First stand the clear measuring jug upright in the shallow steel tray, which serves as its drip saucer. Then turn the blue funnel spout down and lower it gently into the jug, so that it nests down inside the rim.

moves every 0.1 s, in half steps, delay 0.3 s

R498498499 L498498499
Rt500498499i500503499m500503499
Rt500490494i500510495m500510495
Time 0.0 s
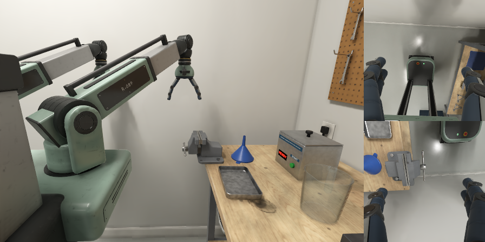C515 R504530464500600500400500497126t500425646i512574647m488574647e490479445 L390529503500600500600500503126t500575645i512426647m488426647e383478480

Rt500481487i500520488m500520488
Rt500477482i500524484m500524484
Rt500482485i500520486m500520486
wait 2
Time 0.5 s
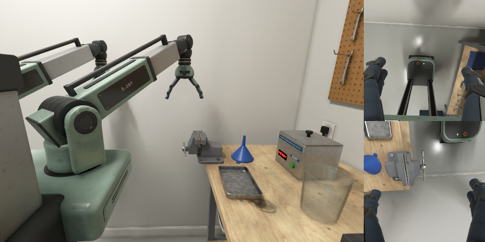C515 R504530464500600500400500497126t500412638i512587640m488587640e490479445 L390529503500600500600500503126t500575645i512426647m488426647e383478480

hold
R503498499t500501501i500499500m500499500
R519502495501506498500t500512510i500487508m500487508
R542508488503514497500
R575514478506524496500t500511509i500487508m500487508
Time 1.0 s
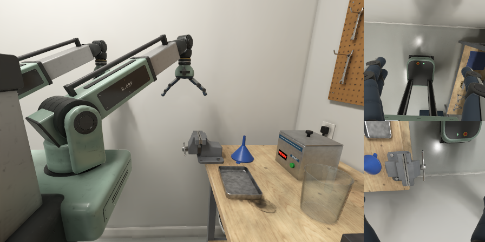C515 R504530464500600500400500497126t500399626i512602629m488602629e490479445 L390529503500600500600500503126t500575645i512426647m488426647e383478480

R602520466507532494500t500510508i500490507m500490507
R619524456508538492500t500505503i500496502m500496502
R627526448508542492500t500502502i500497503m500497503
R628526442509542493500t500505503i500495503m500495503
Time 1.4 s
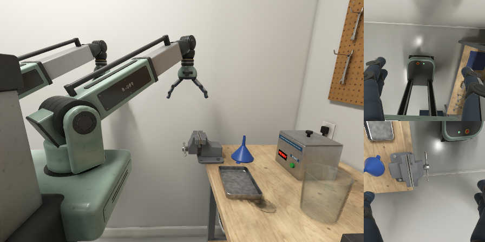C515 R509531462501600501400501503126t500410635i512590636m488590636e494480444 L390529503500600500600500503126t500575645i512426647m488426647e383478480

R627524438510542491500t500515507i500488506m500488506
R624524430510542491500t500503502i500496502m500496502
R621524426508542491500t500497499i500502499m500502499
R617524420508542492500t500493497
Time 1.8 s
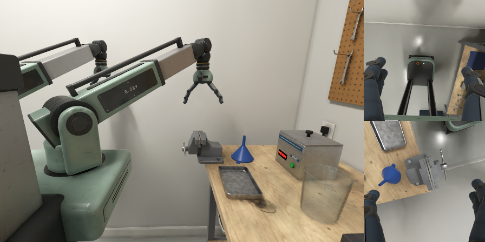C515 R531536454505600506404504527126t500417640i512583642m488583642e512484434 L390529503500600500600500503126t500575645i512426647m488426647e383478480

R615522417508540492500
R613522411508540492500
R608522407508540492500
R604520401508540492500
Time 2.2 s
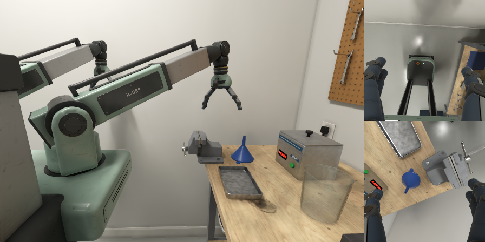C515 R550540443511599509412505548126t500417641i512581642m488581642e526488423 L390529503500600500600500503126t500575645i512426647m488426647e383478480

R601520398508540491500
R596520394508538491500
R593520392508538492500
R588518388508538492500
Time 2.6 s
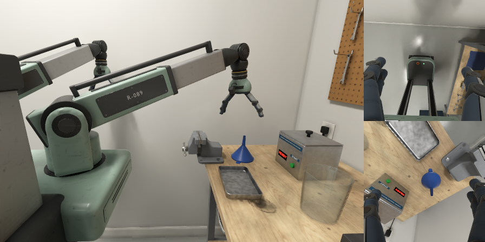C515 R568543428516598510425506566126t500417641i512582642m488582642e537491410 L390529503500600500600500503126t500575645i512426647m488426647e383478480

R583518383508538492500
R578518381508538492500
R575518378508538492500
R569518375508538492500
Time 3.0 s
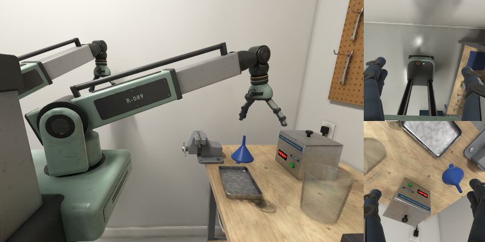C515 R583547412522597511440505580126t500417641i512582642m488582642e547495396 L390529502500600500600500503126t500575645i512426647m488426647e383478480

R566518374508536492500
R560518371507536494500
R555516373505534493500
R544512388505530493500
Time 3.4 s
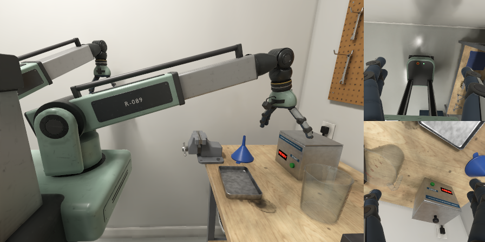C515 R595550393528596510458503591126t500417641i512582642m488582642e555498380 L390529502500600500600500503126t500575645i512426647m488426647e383478480

R532510411504524495500
R518506444503516497500
R508502471
hold
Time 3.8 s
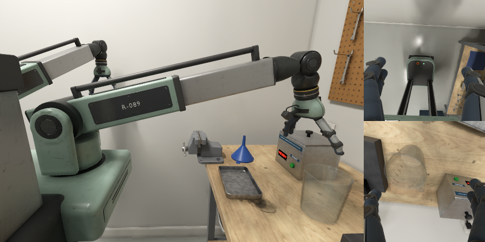C515 R603553375532595508473501596126t500417641i512582642m488582642e559500369 L390529502500600500600500503126t500575645i512426647m488426647e383478480

hold
hold
hold
hold
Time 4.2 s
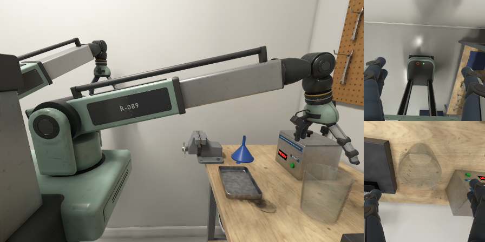C515 R605554368533594507480500598126t500417641i512582642m488582642e560501363 L390529502500600500600500503126t500575645i512426647m488426647e383478480

hold
R497494503
hold
R495494502
hold
R497496501
hold
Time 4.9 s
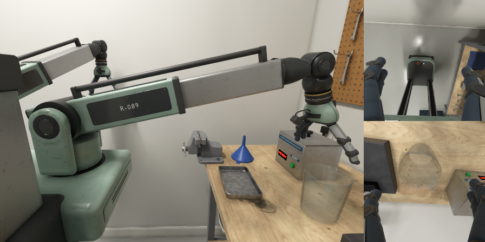C515 R605553368533594507480500598126t500417641i512582642m488582642e560501363 L390529502500600500600500503126t500575645i512426647m488426647e383478480

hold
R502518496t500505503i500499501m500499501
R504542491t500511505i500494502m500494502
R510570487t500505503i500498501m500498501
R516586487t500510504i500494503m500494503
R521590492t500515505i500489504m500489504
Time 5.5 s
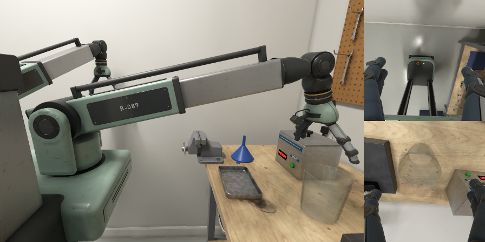C515 R605555368533594507480500598126t500419642i512582642m488582642e561503363 L390529502500600500600500503126t500575645i512426647m488426647e383478480

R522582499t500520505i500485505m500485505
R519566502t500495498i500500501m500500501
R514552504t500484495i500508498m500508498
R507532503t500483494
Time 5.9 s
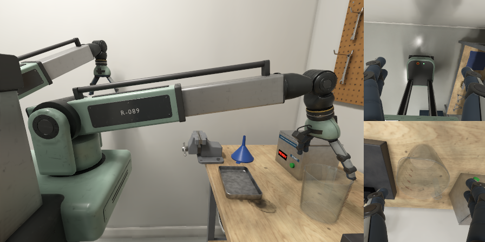C515 R608568366533594507480500598122t500434648i512573646m488573646e563514361 L390529502500600500600500503126t500575645i512426647m488426647e383478480

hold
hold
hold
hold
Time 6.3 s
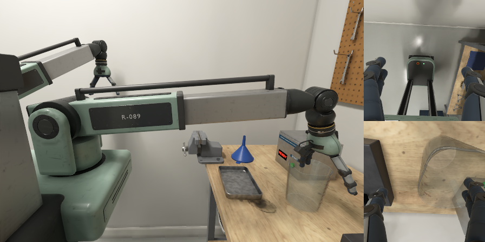C515 R611576367533594507480500598126t500423644i512577645m488577645e565520362 L390529502500600500600500503126t500575645i512426647m488426647e383478480

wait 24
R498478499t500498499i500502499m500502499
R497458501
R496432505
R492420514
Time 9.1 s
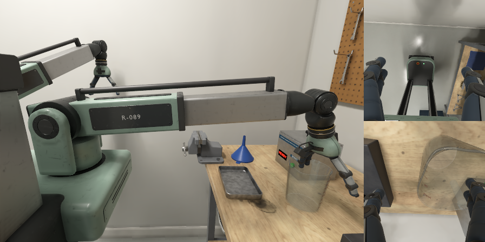C515 R611576367533594507480500598126t500421643i512578645m488578645e565520362 L390529502500600500600500503126t500575645i512426647m488426647e383478480

R482430536
R471452557
R468488563
R472518555
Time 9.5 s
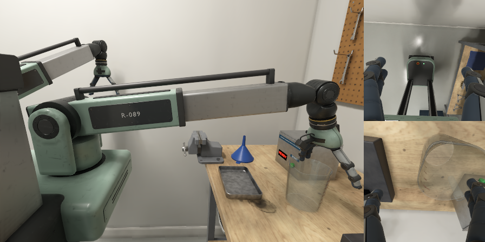C515 R611569367533594507480500598126t500419642i512579644m488579644e565514362 L390529502500600500600500503126t500575645i512426647m488426647e383478480

R480546537
R489562519
R494562508
R497552503
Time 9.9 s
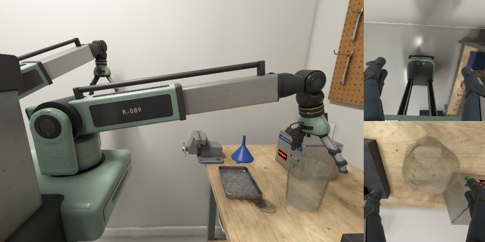C515 R607565376533594507480500598126t500419642i512579644m488579644e561510369 L390529502500600500600500503126t500575645i512426647m488426647e383478480

R497532501
R497516501
hold
hold
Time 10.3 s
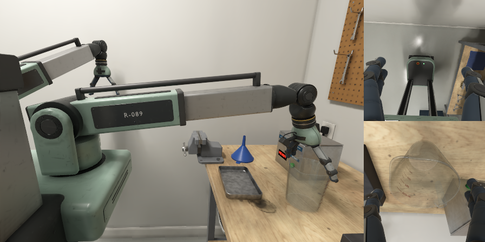C515 R605575378533594507480500598126t500419642i512579644m488579644e560520371 L390529502500600500600500503126t500575645i512426647m488426647e383478480

hold
hold
hold
hold
R498498499
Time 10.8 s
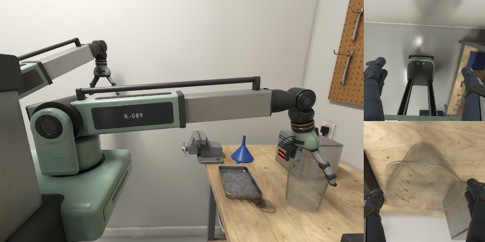C515 R605576378533594507480500598126t500419642i512579644m488579644e560520371 L390529502500600500600500503126t500575645i512426647m488426647e383478480

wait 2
Rt500506504i500494503m500494503
R498496499
Rt500506502i500494502m500494502
Rt500504501i500495501m500495501
Ri500495500m500495500
Rt500501500i500495500m500495500
Rt500504500i500496500m500496500
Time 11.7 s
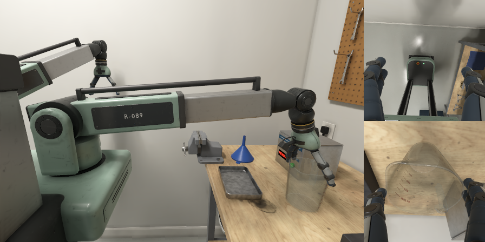C515 R605576378533594507480500598126t500425646i512574646m488574646e560520371 L390529502500600500600500503126t500575645i512426647m488426647e383478480

Rt500504500i500495500m500495500
Rt500504500i500496500m500495500
Rt500504500i500496500m500501500
Rt500504500i500496500
Rt500499500i500496500
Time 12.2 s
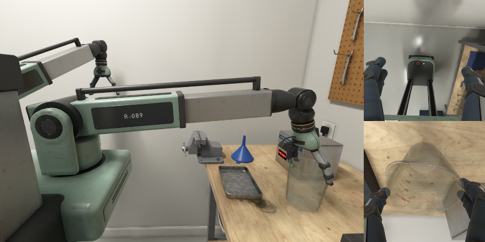C515 R606576378533594507480500598117t500431646i512565647m488565647e560520371 L390529502500600500600500503126t500575645i512426647m488426647e383478480

Rt500507502i500494501m500491501
Rt500518503i500486502m500483502
Rt500528503i500480502m500477502
Ri500479502m500481502
Rt500527502i500477502m500479502
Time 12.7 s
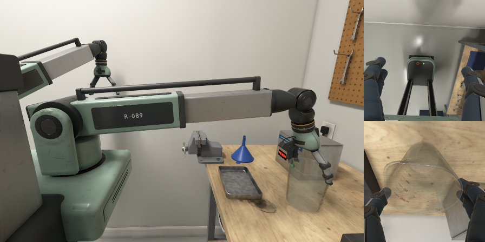C515 R605576378533594507480500598111t500434646i512562647m488563647e560520371 L390529502500600500600500503126t500575645i512426647m488426647e383478480

hold
R497490501m500478502
R497476501
R493454506
R484430511
R465420526
R440426544
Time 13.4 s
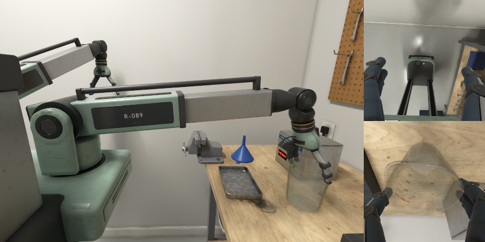C515 R606576378533594507480500598110t500436646i512562647m488563647e560520371 L390529502500600500600500503126t500575645i512426647m488426647e383478480

R415442561
R395464572
R383480574
R375490572
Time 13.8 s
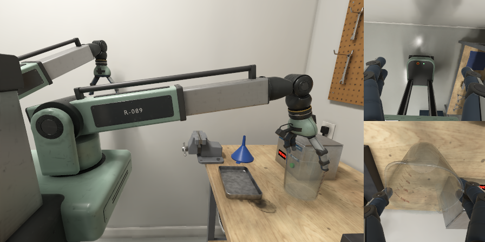C515 R600564382533594507480500598110t500436646i512562647m488563647e553509376 L390529502500600500600500503126t500575645i512426647m488426647e383478480

R370494568
R366496564500500500500
R369502556
R377512547
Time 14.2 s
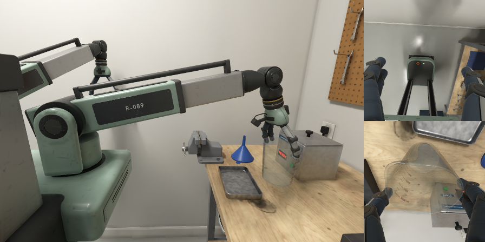C515 R585561392534594507480500598110t500436646i512562647m488563647e540508383 L390529502500600500600500503126t500575645i512426647m488426647e383478480

R397522536
R423530526
R452528516
R474520509
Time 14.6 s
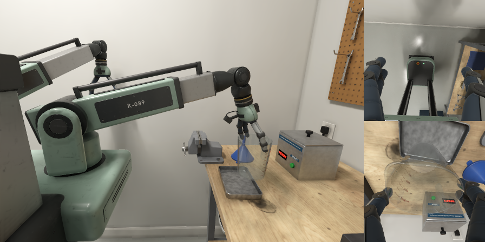C515 R563562402534594507480500598110t500436646i512562647m488563647e517510390 L390529502500600500600500503126t500575645i512426647m488426647e383478480

hold
hold
hold
hold
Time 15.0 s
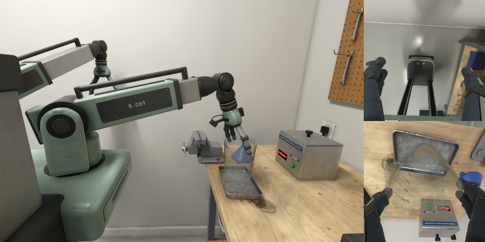C515 R555567405534594507480500598110t500436646i512562647m488563647e511514392 L390529502500600500600500503126t500575645i512426647m488426647e383478480

R502508501
R506520502
R507534505
R508540506
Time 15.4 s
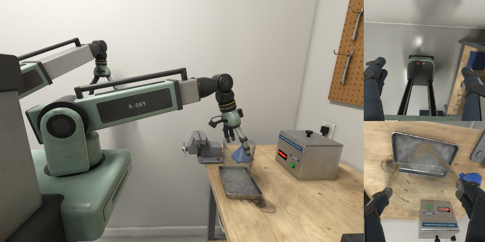C515 R555567405534594507480500598110t500436646i512562647m488563647e511514392 L390529502500600500600500503126t500575645i512426647m488426647e383478480

R505536504
R503526503
R500514500
hold
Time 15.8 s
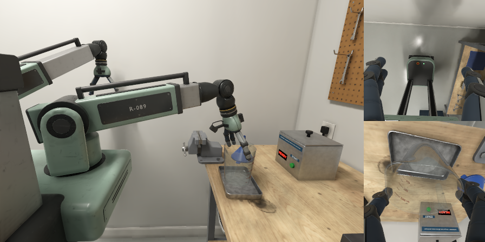C515 R556573405533594507480500598110t500436646i512562647m488563647e512517392 L390529502500600500600500503126t500575645i512426647m488426647e383478480

hold
hold
R497498501t500519502i500482502m500483502 Lt500495500i500506500m500506500
Rt500506501i500494501m500494501 Lt500488500i500512500m500512500
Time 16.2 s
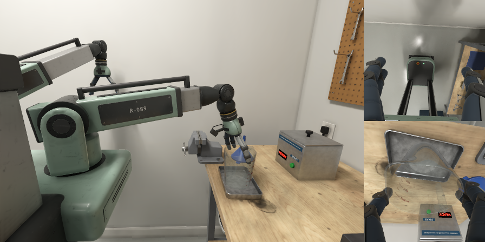C515 R557575406534594507480500598110t500436646i512562647m488563647e513520392 L390529502500600500600500503126t500575645i512426647m488426647e383478480

Rt500499500i500501500m500501500 Lt500488500i500512500m500512500
Rt500497500i500503500m500503500 Lt500490500i500511500m500511500
Rt500496500i500505500m500505500 Lt500493500i500511500m500511500
Rt500489498i500515497m500516496 Lt500495500i500511500m500511500
Rt500485496i500516496m500515496 Lt500495500i500504500m500504500
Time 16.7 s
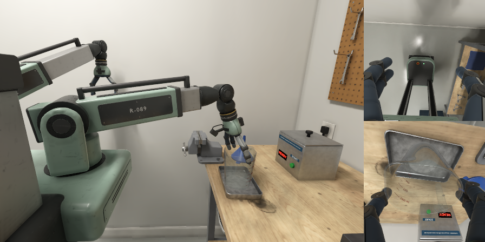C515 R557575406534594507480500598115t500433645i512564646m488565647e513520392 L390529502500600500600500503106t500562646i512439647m488439647e383478480

Rt500489496 Lt500494500i500504500m500504500
Ri500505498 Lt500501500
Rt500499499 Lt500492501i500511500m500511500
Lt500497500i500501500m500501500
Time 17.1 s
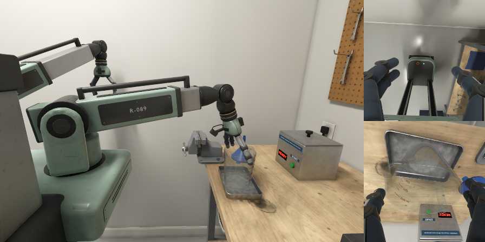C515 R557575406534594507480500598126t500419642i512580643m488580643e513520392 L390529502500600500600500503090t500555646i512448647m488448647e383478480

Lt500494500i500503500m500503500
Lt500500499i500496500m500496500
hold
R498496499 L502500501
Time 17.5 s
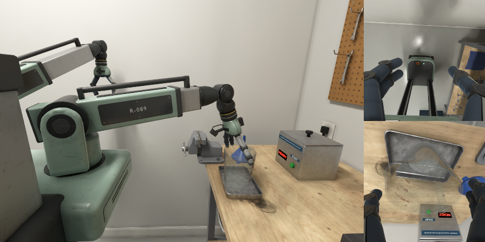C515 R557575406534594507480500598126t500418641i512581643m488581643e513520392 L390529502500600500600500503080t500551646i512454647m488454647e383478480

R498484499 L517508505504504495500
R496466500 L539516510509508493500
R493442501 L569530517516514487500
R494424504500498500500 L596538520521518483500
R506424520499494502500 L615544521525522478500
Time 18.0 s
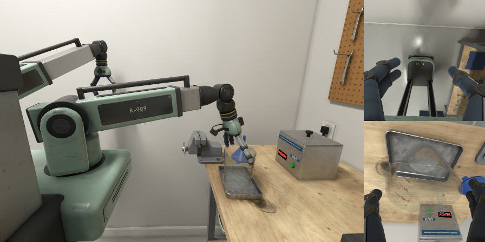C515 R556574406534594507480500598126t500418641i512581643m488581643e513519392 L393530503501600502600499501083t500551646i512451647m488451647e384478480

R521436542498490504500 L625544519528524475500
R538456569498484504500 L630544517531524474500
R551474590498480506500 L632540513531524474500
R557486605498478506500 L636538509531524474500
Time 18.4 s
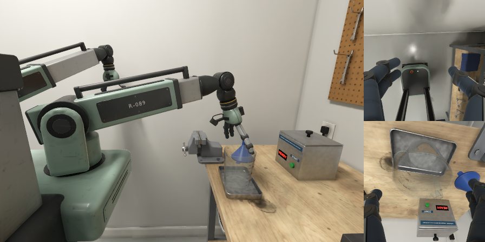C515 R556564407533594507479500598126t500418641i512581643m488581643e513512393 L406536506510599511599491492083t500551646i512451647m488451647e390483478

R560492613498476506500 L635532504531526474500
R558494619498476506500 L636530498531526474500
R553494619498476506500 L636526493531526474500
R550492622498476504500 L636522487531526474500
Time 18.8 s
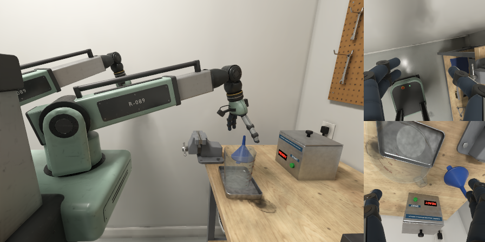C515 R564560420529595509469500595126t500418641i512581643m488581643e522507403 L428542509525594525595480477083t500551646i512451647m488451647e400491473

R545494622498476504500 L636520483532526472500
R540494624498476504500 L635516476532526472500
R535494620498478506500 L630514471532526472500
R530494602498482504500 L611508470527522477500
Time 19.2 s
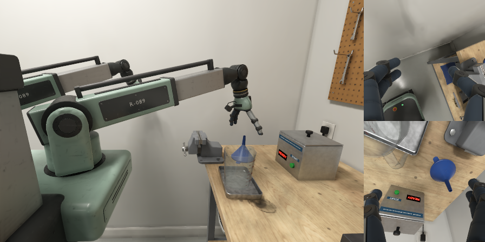C515 R574559441525596511455501589126t500418641i512581643m488581643e537505422 L453547508544583536586473457083t500551646i512451647m488451647e413502466

R521494581500486504500 L587506475521518481500
R512494549501490503500 L554502482514512489500
hold
hold
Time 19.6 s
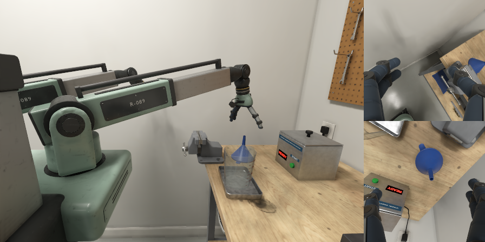C515 R579559458521597513446501584126t500418641i512581643m488581643e546504437 L472549504558570541576470443083t500551646i512451647m488451647e421509459

R498496504
hold
hold
hold
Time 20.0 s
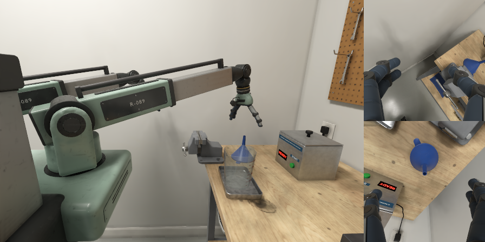C515 R580559462520597514444500583126t500418641i512581643m488581643e547504440 L476549502561568541574470440083t500551646i512451647m488451647e423511458

hold
L496496500
hold
L496496500
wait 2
R498502499t500513504i500489504m500487504
R497508501t500514504i500488504m500486504
R497518501t500510503m500489503
R499524502i500487501m500488501
R499534502i500487500m500488500
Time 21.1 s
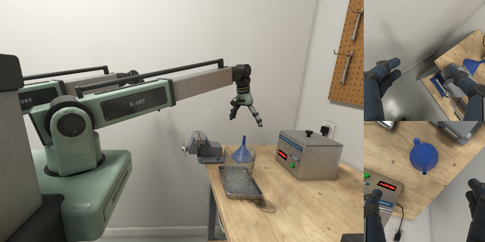C515 R580559462520597514444500583126t500424644i512576645m488575645e547504440 L475549502561568541574470440083t500551646i512451647m488451647e422511458

R501540503t500502500i500488500m500489500
R502542501t500510500i500488500m500489500
R502542501t500511500i500488500m500489500
R500538500t500511500i500488500m500489500
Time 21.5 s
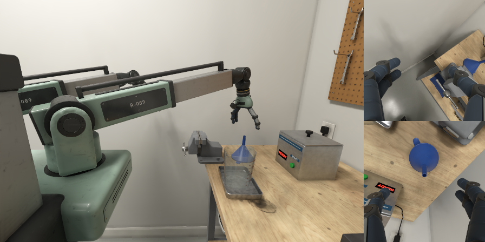C515 R580563462520597514444500583114t500430645i512562647m488561647e547507440 L475549502561568541574470440083t500551646i512451647m488451647e422511458

R499536502t500509500i500488500m500489500
R499532502t500509500i500488500m500488500
R499530502t500509500i500488500m500488500
R500530500t500510500i500488500m500488500
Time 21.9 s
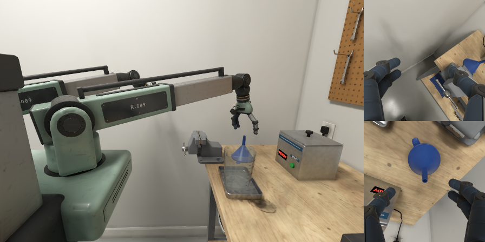C515 R581571462520597514444500583087t500442646i512546646m488547647e548514440 L475549502561568541574470440083t500551646i512451647m488451647e422511458

R500528500t500510500i500488500m500488500
R500524500t500510500i500489500m500488500
R498518499t500511500i500495500m500494500
R498514499t500512500i500496500m500495500
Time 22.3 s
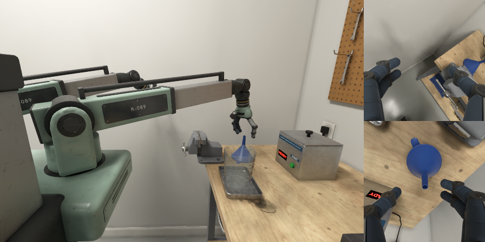C515 R581575462520597514444500583065t500452646i512534647m488535647e548518440 L475549502561568541574470440083t500551646i512451647m488451647e422511458

R498510499t500512500
Rt500502500i500499500
Rt500506498i500494498m500494498
R497498501t500506500i500499500m500500499
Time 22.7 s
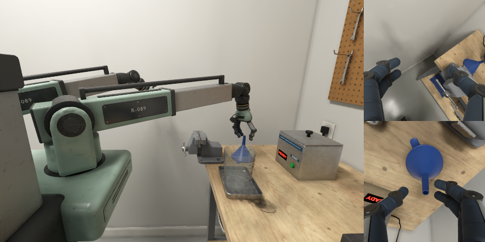C515 R581579462520597514444500583043t500465646i512525647m488525647e548521440 L475549502561568541574470440083t500551646i512451647m488451647e422511458

Rt500508498i500496499m500496499
Rt500512497i500492498m500492498
Rt500501501i500502501m500502501
Rt500501501i500498501m500498501 Lt500492500i500505500m500505500
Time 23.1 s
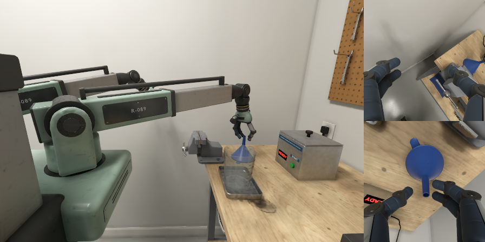C515 R581580462520597514444500583030t500474645i512521646m488521646e548522440 L475549502561568541574470440083t500551646i512451647m488451647e422511458

Rt500501502i500499502m500498502 Lt500486500i500511500m500511500
Ri500496501 Lt500488500i500511500m500511500
Rt500504500i500495500m500495500 Li500512500m500512500
Rt500505500i500494500m500494500 Lt500490500i500512500m500512500
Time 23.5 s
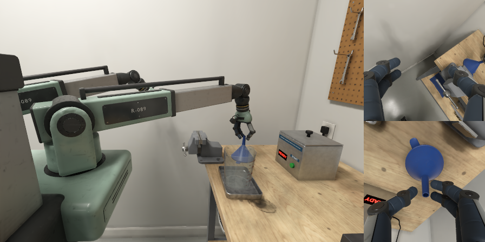C515 R581580462520597514444500583023t500479645i512519646m488519646e548522440 L475549502561568541574470440078t500547646i512453647m488453647e422511458

Rt500505500i500494500m500494500 Lt500489500i500512500m500512500
Rt500504500i500495500m500494500 Lt500497499i500502499m500502499
Rt500499500i500494500m500497500 Lt500490497i500509498m500509498
Rt500499500i500494500m500499499 Lt500496499i500503499m500503499
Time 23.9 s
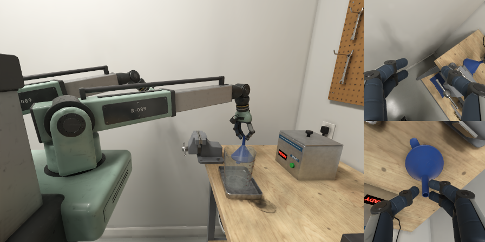C515 R581580462520597514444500583012t500484645i512513647m488513647e548522440 L475549502561568541574470440050t500535646i512467647m488467647e422511458

Rt500506498i500496498m500495498 Lt500488497i500510498m500510498
Rt500515494i500493496m500489496 Lt500501502i500500501m500500501
Rt500519491i500490494m500487494 Lt500496500i500504500m500504500
Rt500517492m500487494 Lt500505502i500497501m500497501
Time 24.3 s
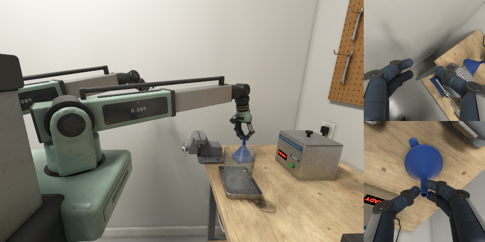C515 R581580462520597514444500583008t500484646i512508648m488510647e548522440 L475549502561568541574470440034t500526644i512474646m488474646e422511458

Rt500516493i500488494 Lt500503501
hold
hold
R498494499 L501498498501500498500
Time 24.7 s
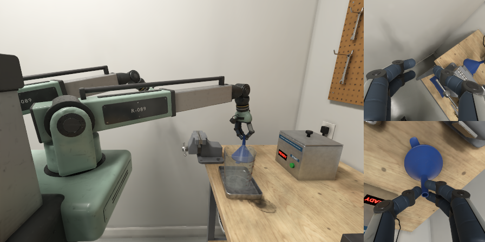C515 R581580462520597514444500583004t500487645i512509646m488508647e548522440 L475549502561568541574470440029t500524645i512477646m488477646e422511458

R498480499 L519498491505504493500
R498458499 L543500482511510490500
R499428497 L574500465520518485500
R498400495 L600500450527524479500
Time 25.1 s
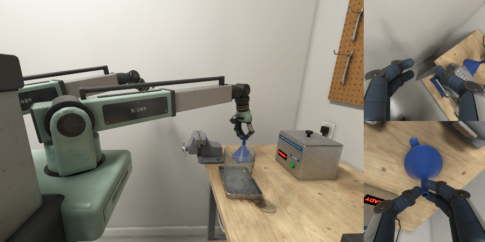C515 R581579462519597514444500583004t500488645i512509646m488508647e548521440 L476549502562567541573470439035t500527646i512475646m488475646e423511458

R497378486 L617500435531526474500
R497366477m500486494 L621498426534528471500
R491364470500504500500t500516492i500487494 L619498416534528471500
R482370466498506504500m500485493 L613496410535530469500
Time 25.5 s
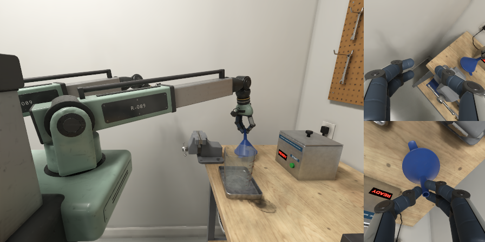C515 R582569462520597514444500583004t500488645i512508646m488509647e548514440 L488549497570558541565471430035t500527646i512475646m488475646e427515454

R458398466496516509500t500517492i500486494 L608496403535530469500
R434428467494526515500 L604494397535530469500
R409454469492536518500 L597496392534528471500
R395468472490540522500 L591496385534528471500
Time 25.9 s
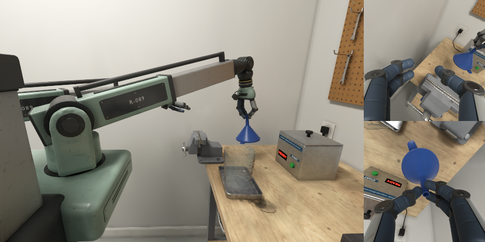C515 R580549457519597513445499584003t500488644i512508646m488509647e548497437 L507548484584538538549476416035t500527646i512474646m488474646e436524445

R387474475490544522500 L583496379534528471500
R388476477490542524500t500518491i500485493m500483492 L575496378534528471500
R400478480491538520500t500520490i500484492m500481491 L560496391531524474500
R419482485493530517500 L544496412524520480500
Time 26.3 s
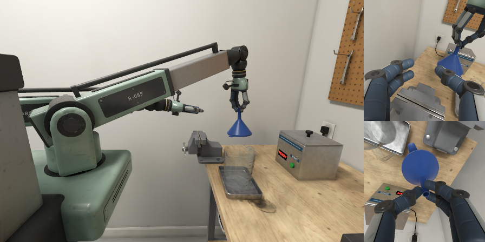C515 R567542452511599507462498592003t500488644i512508646m488509647e541488435 L523547466594518529532486406035t500527646i512474646m488474646e444534435

R448488490495520511500 L526496444514512487500
Rt500515493i500488494m500486493
Rt500513494i500489495m500487494
hold
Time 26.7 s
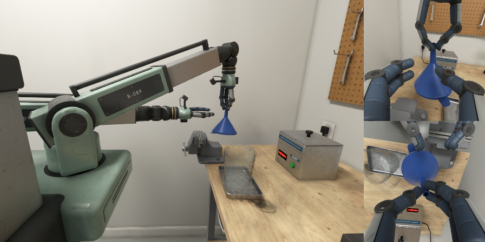C515 R551539449501600501482500598002t500489644i512507646m488509647e530485435 L533547449598502518518499402035t500527646i512474646m488474646e452543425

hold
hold
L506496501497504503500t500498499i500501500m500501500
L517494501491506505500t500493498i500505499m500505499
L532492503484510511500t500497499i500501500m500501500
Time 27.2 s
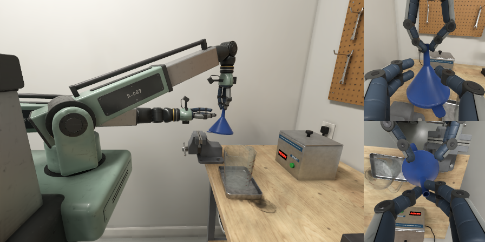C515 R550538449500600500484500599003t500488644i512508646m488509647e530485435 L534547447599500517517500401035t500527646i512474646m488474646e452544424

L542492503480510515500t500493498i500505499m500505499
L549496504481510514500t500502501i500499501m500499501
L550498504486506511500
L543500506491504507500
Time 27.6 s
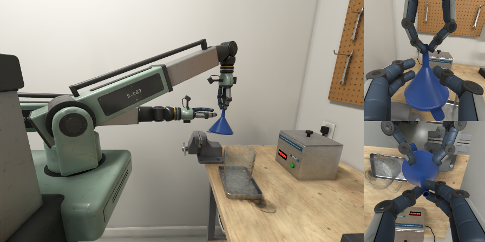C515 R550538449500600500484500599003t500488644i512508646m488509647e530485435 L537546447599504513514495401028t500523644i512477646m488477646e456541427

L535500504
L521500502
hold
hold
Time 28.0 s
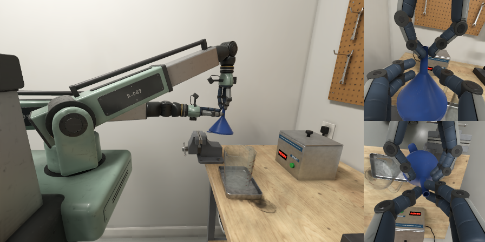C515 R550538449500600500484500599003t500488644i512508646m488509647e530485435 L545547448599511509511489401030t500524645i512476647m488476647e464538430

hold
hold
Lt500496500i500505500m500505500
hold
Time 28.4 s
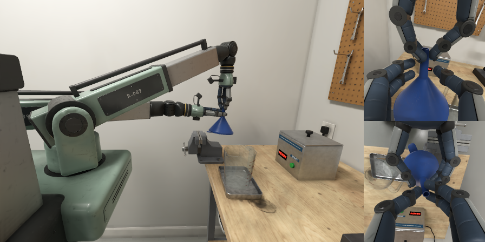C515 R550538449500600500484500599003t500488644i512508646m488509647e530485435 L547547448599511509510488401031t500524645i512476647m488476647e465538430

Lt500496500i500505500m500505500
Lt500496500i500505500m500505500
Lt500496500i500505500m500505500
Lt500496500i500505500m500505500
Lt500496501i500506500m500506500
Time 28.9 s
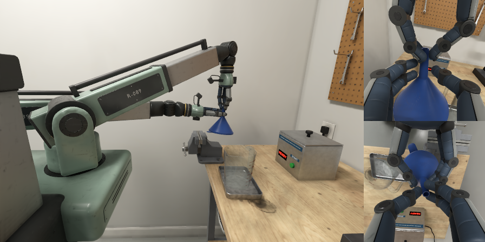C515 R550538449500600500484500599003t500488644i512508646m488509647e530485435 L547547448599511509510488401022t500520645i512481647m488481647e465538430

Lt500500501i500501499m500502499
Lt500492497i500507497m500507497
Lt500483491i500513494m500513494
Lt500477488i500518492m500518492
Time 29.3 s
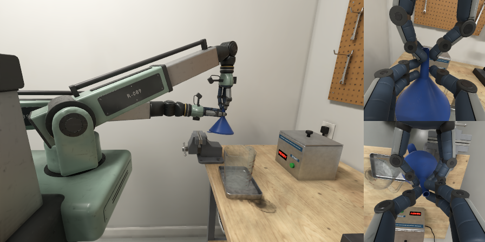C515 R550538449500600500484500599003t500488644i512507646m488509647e530485435 L547547448599511509510488401015t500517646i512485647m488485647e465538430

Lt500479489
Li500518492m500519492
Rt500516493i500487494m500485493
Rt500518491i500485492m500483491 Lt500479490
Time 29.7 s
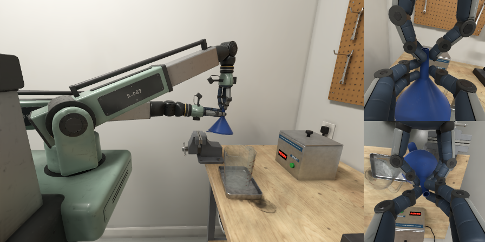C515 R550538449500600500484500599003t500488644i512508646m488509647e530485435 L547547448599511509510488401012t500515645i512486646m488486646e465538430

Rt500520490i500483491m500481491
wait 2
R497496501t500510496i500491496m500491496
R497494501t500500499i500499500m500501500
R497490501t500498500i500502500m500502500
R497484501t500496500i500504500m500504500
R499476502t500490500i500513499m500512499
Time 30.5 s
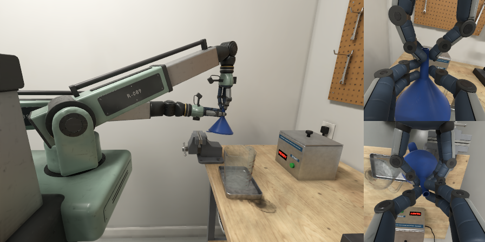C515 R550538449500600500484500599004t500487645i512508646m488509647e530485435 L547547448599511509510488401011t500515645i512486646m488486646e465538430

R499466502t500476500i500522499m500523499
R501456503t500468501i500534500m500530500
R503448499504502502500t500463500i500535501m500538500
R506450492509504504500t500462500i500537500m500537500 L498496499492498499500
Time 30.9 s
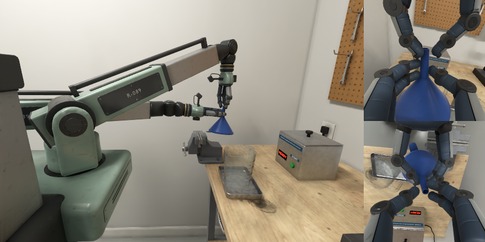C515 R550536449500600500484500599019t500480645i512516646m488516646e530484435 L547547448599511509510488401011t500515645i512486646m488486646e465538430

R508460482517508507500t500472500i500533499m500534499 L498496499479498498500
R510474472522512510500t500483499m500521499 L498496499465496496500
R511484465526516509500 L497498501450494496500
R510490461530516511500 L497498501433492495500
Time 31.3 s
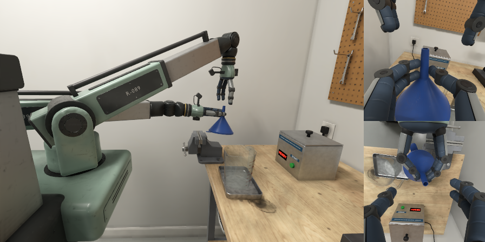C515 R551528448498600504486496599116t500431646i512563648m488565647e532477432 L547547448599511509511484402011t500515645i512486646m488486646e465538430

R509490458532518512500 L497498501418490493500
R506488457531516514500 L497496501410490491500
R506486457531518514500 L498498499406490490500
R503482458531516514500 L497498501404490491500
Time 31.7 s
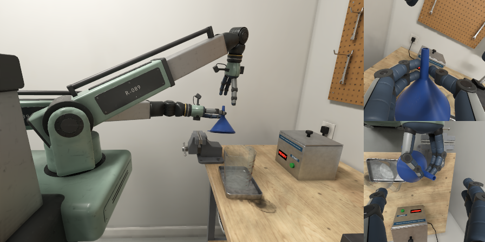C515 R552527444494598517493483598126t500425646i512574646m488575647e535476424 L547547448599511509513459410011t500515645i512486646m488486646e465538430

R503480458531518514500 L497498501404490491500
R501476457531518514500 L497496501404490491500
R500474454529518513500 L497496501404488491500
R498472455530516511500 L498498499404488491500
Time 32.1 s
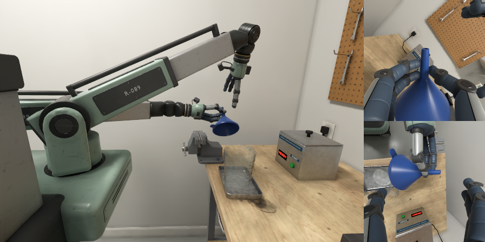C515 R554524437489593536505464593126t500424645i512574646m488575647e538477406 L547547448599511509514417447011t500515645i512486646m488486646e465538430

R497472457528516510500 L498498499403488493500
R498476464525512509500 L498498499404490491500
R499480473518510508500 L497498501404490491500
L497498501404490491500
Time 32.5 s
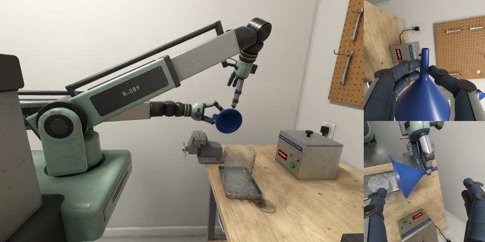C515 R554520430487585552517450585126t500424645i512574646m488575647e539478392 L547547448599511509511401496011t500515645i512486646m488486646e465538430

R497492492 L497498503405490492500
L497498501414490493500
L497496501424492493500
L499496502439494495500
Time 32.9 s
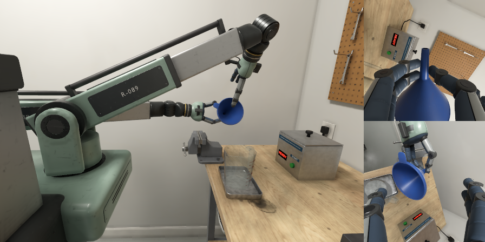C515 R554518427487580559522444580126t500424645i512574646m488575647e539479385 L547547448599511509506411546011t500515645i512486646m488486646e465538430

L499496502454496495500
L497498501470496498500
L497498501
hold
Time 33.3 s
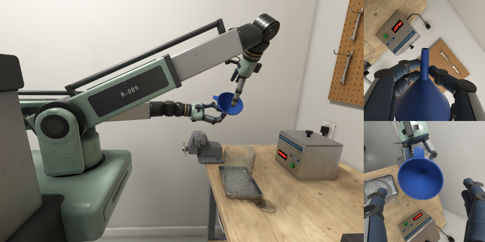C515 R554518426487580559522444580126t500424645i512574646m488575647e539479385 L547547448599511509501434575011t500515645i512486646m488486646e465538430

hold
hold
hold
hold
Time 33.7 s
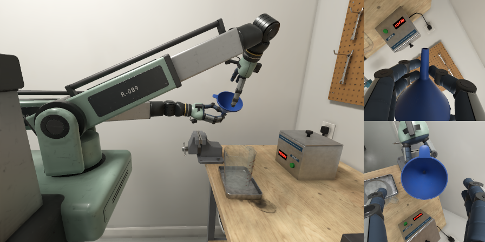C515 R554518426487580559522444580126t500424645i512574646m488575647e539479385 L547547448599511509500439579011t500515645i512486646m488486646e465538430

R497512512502500501500
R494528524503498503500
R493544536
R491552542503498503500
R490546537
R492536529
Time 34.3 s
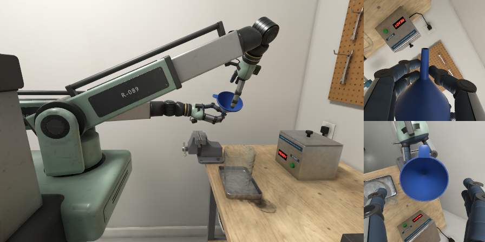C515 R553521429486579560522444580126t500424645i512574646m488575647e539482387 L547547448599511509500439579011t500515645i512486646m488486646e465538430

hold
R496508509
hold
hold
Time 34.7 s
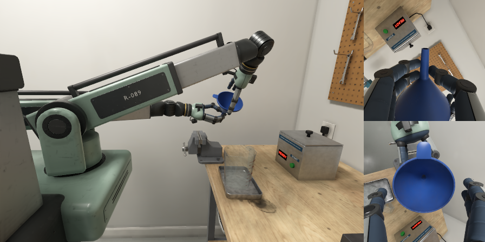C515 R552528434485578560522443579126t500424645i512574646m488575647e539488391 L547547448599511509500439579011t500515645i512486646m488486646e465538430

hold
R497498501t500505500i500494500m500494500
hold
Rt500505500i500495500
Rt500504500i500495500m500496500
Rt500504500i500495500m500496500
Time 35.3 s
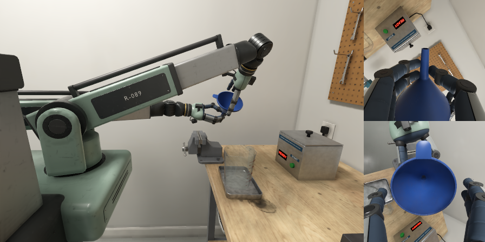C515 R552528434485578560522443579126t500427646i512571647m488571647e539489391 L547547448599511509500439579011t500515645i512486646m488486646e465538430

Ri500495500m500496500
Rt500503500i500495500m500496500
Rt500503500i500495500m500496500
Rt500503500i500495500m500496500
Rt500498500i500500501m500496500
Rt500502500i500498500m500499500
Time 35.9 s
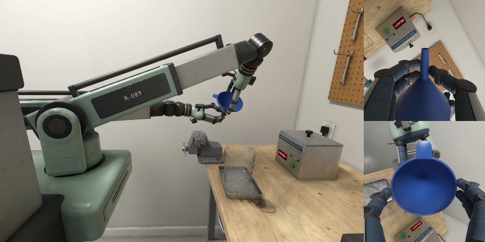C515 R552529434485578560522443579110t500434646i512561646m488562647e539489391 L547547448599511509500439579011t500515645i512486646m488486646e465538430

Rt500508502i500494501m500496501
Rt500515502i500489501m500493501
Rt500516502i500489501m500490501
Rt500516502i500487501m500489501
Ri500487501m500489501
Li500517493
hold
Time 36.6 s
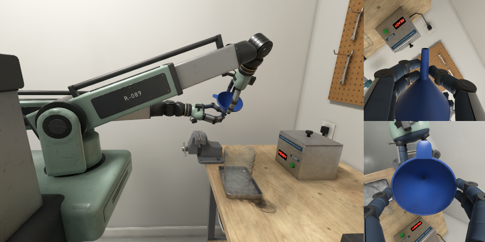C515 R552529434485578560522443579104t500437646i512558647m488559647e539489391 L547547448599511509500439579011t500514645i512487646m488486646e465538430

hold
Lt500484492i500513495m500514494
L497500501t500494498i500504499m500505499
L497500503t500501500i500499500m500499500
L496504505t500503500i500497500m500497500
R497492497 L494516515t500505500i500495500m500495500
R500488491498500499500 L489532526t500518500i500482499m500482499
R502488481492500499500 L479550534499504502500t500528500i500473500m500473500
R501494472486500496500 L468558534499508506500t500535500i500467501m500465500
R503508462475500491500 L469548526t500527500i500471500m500472500
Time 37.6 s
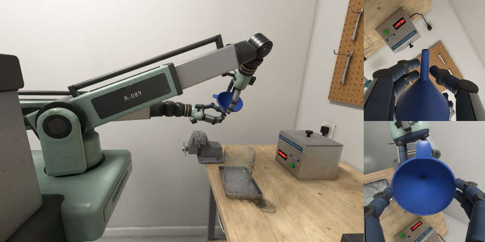C515 R552528434485578560522443579105t500437646i512558647m488559647e539488391 L547548449599512509500439579020t500519645i512482646m488482647e465540431

R503520453466500488500 L477528512499506506500
R502526446458502486500 L484512502498504504500
R503528443454502485500 L486504496498504506500
R503524438454502485500 L483502493498506506500i500499500
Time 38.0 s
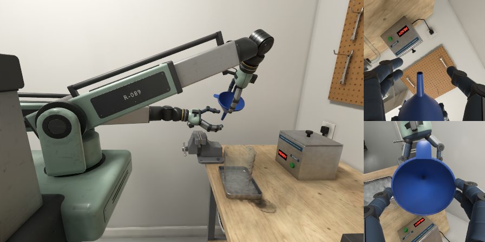C515 R553528429487583554521449584105t500437646i512558647m488559647e538486390 L543557453599514506504439579091t500555646i512447647m488446647e461545436

R504518436454502486500 L481500489499506506500
R504512434454502486500 L474500484499508508500
R504508434454502486500 L468500478500510511500
R505514439458502486500 L464500473498512514500
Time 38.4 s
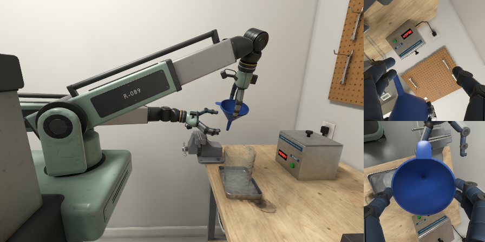C515 R554533420494594533519469593105t500437646i512558647m488559647e535484393 L541558453599517503508440580099t500559646i512442647m488443647e460545437

R503526447464500489500 L458500471498514514500
R504556465472500494500 L449502467497516518500
R504584480483500499500 L442502462497518518500
R505604493489500504500 L437502460496520520500
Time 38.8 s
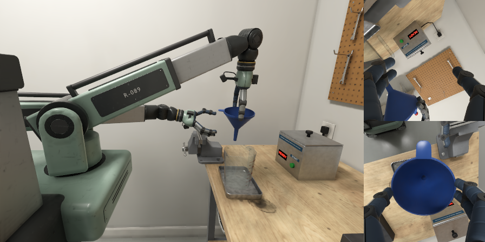C515 R555536409501600510518490598105t500437646i512558647m488559647e532485396 L536558449597522498515441579100t500559645i512442647m488442647e456542436

R504610500 L437500460496520520500
R504598502498500506500 L443500465497518518500
R503578503498500504500 L454500471496514514500
R501548503 L469498482498510510500
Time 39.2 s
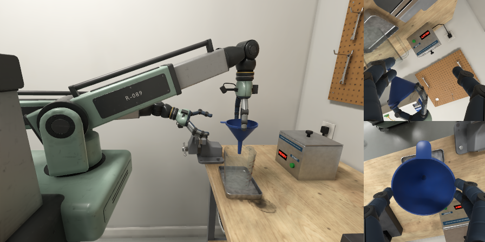C515 R557549405502600500518500598105t500437646i512558647m488559647e533497398 L528559443594532489528444578100t500559645i512442647m488442647e449538435

hold
hold
hold
hold
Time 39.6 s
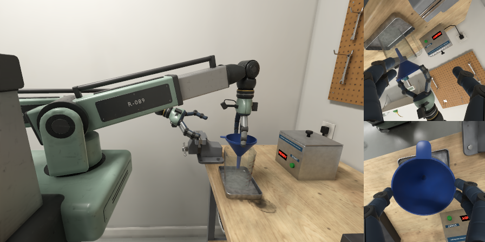C515 R557561406500600499518501598105t500437646i512558647m488559647e534505398 L521560438590538481538448577100t500559645i512442647m488442647e446535435

R498504499
R497512501501500498500
R497524501
R497530501
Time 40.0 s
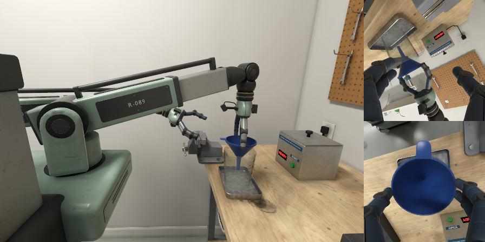C515 R557562406500600499518501598105t500437646i512558647m488559647e534505398 L521560438590539481539449576100t500559645i512442647m488442647e446535435

R497532501501500498500
R497528501
R497520501
R499512502
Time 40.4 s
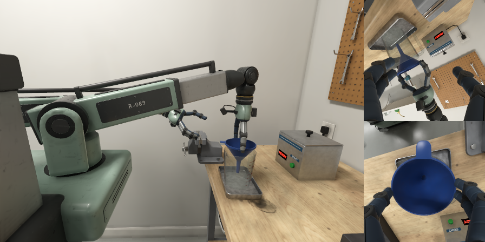C515 R557566406500600499518501598105t500437646i512558647m488559647e534509398 L521560438590539481539449576100t500559645i512442647m488442647e446535435

hold
hold
hold
hold
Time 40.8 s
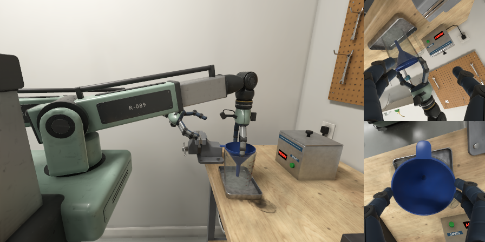C515 R557569406501600499518500598105t500437646i512558647m488559647e533511398 L521560438590539481539449576100t500559645i512442647m488442647e446535435

Rt500507501i500494501m500495501
Rt500501500i500500501m500500501
Rt500498500i500502500m500502500
Rt500496500i500504500m500504500
Rt500491500i500511500m500510500
Rt500487498i500514499m500514499
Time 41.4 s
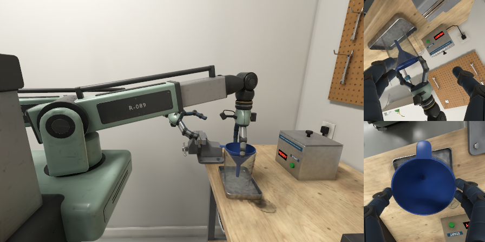C515 R557569406501600499518500598107t500436645i512560647m488561647e533512398 L521560438590539481539449576100t500559645i512442647m488442647e446535435

Rt500491499i500512499
Rt500496499i500506499
hold
hold
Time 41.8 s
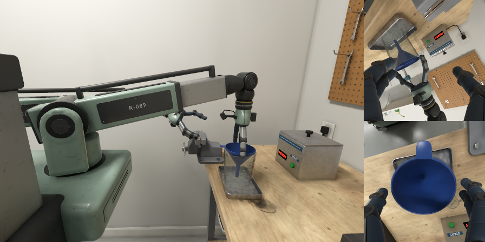C515 R557569406501600499518500598126t500423644i512574646m488574646e533512398 L521560438590539481539449576100t500559645i512442647m488442647e446535435

R497490501
R497476501
R497450501
R497424501
R497400501
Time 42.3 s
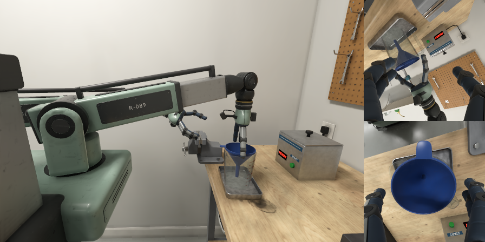C515 R557568406501600499518500598126t500422644i512576646m488576646e533511398 L521560438590539481539449576100t500559645i512442647m488442647e446535435

R497388501
R497392501
R498408499
R498434499
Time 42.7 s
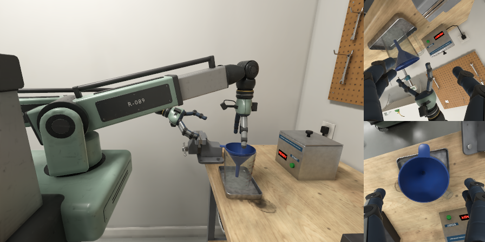C515 R557555406501600500518500598126t500422644i512576646m488576646e534500398 L521560438590539481539449576100t500559645i512442647m488442647e446535435

hold
R497482501
hold
hold
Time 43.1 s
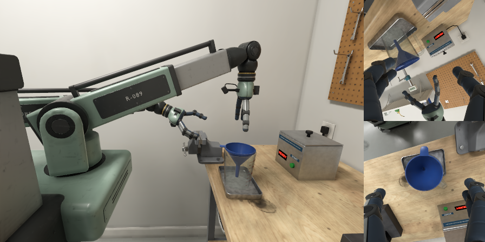C515 R557544406501600499518500598126t500422644i512576646m488576646e534491398 L521560438590539481539449576100t500559645i512442647m488442647e446535435

hold
hold
hold
hold
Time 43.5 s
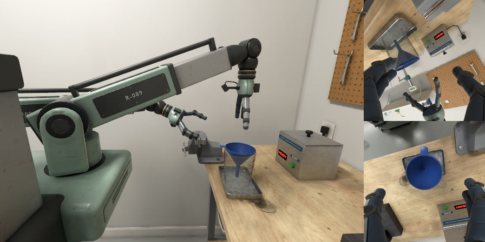C515 R557543406501600499518500598126t500422644i512576646m488576646e534490398 L521560438590539481539449576100t500559645i512442647m488442647e446535435

hold
hold
hold
hold
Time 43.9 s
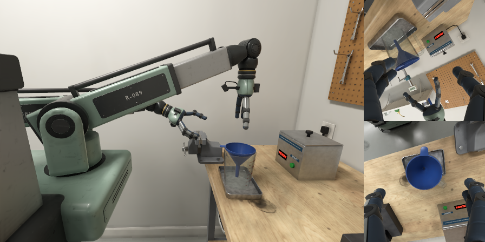C515 R557543406501600499518500598126t500422644i512576646m488576646e534490398 L521560438590539481539449576100t500559645i512442647m488442647e446535435

hold
hold
hold
hold
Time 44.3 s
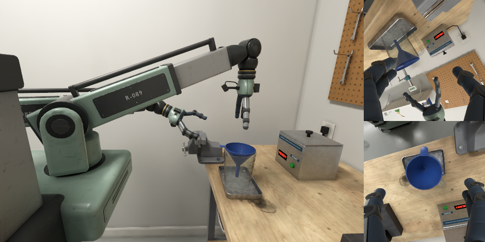C515 R557543406501600499518500598126t500422644i512576646m488576646e534490398 L521560438590539481539449576100t500559645i512442647m488442647e446535435

done
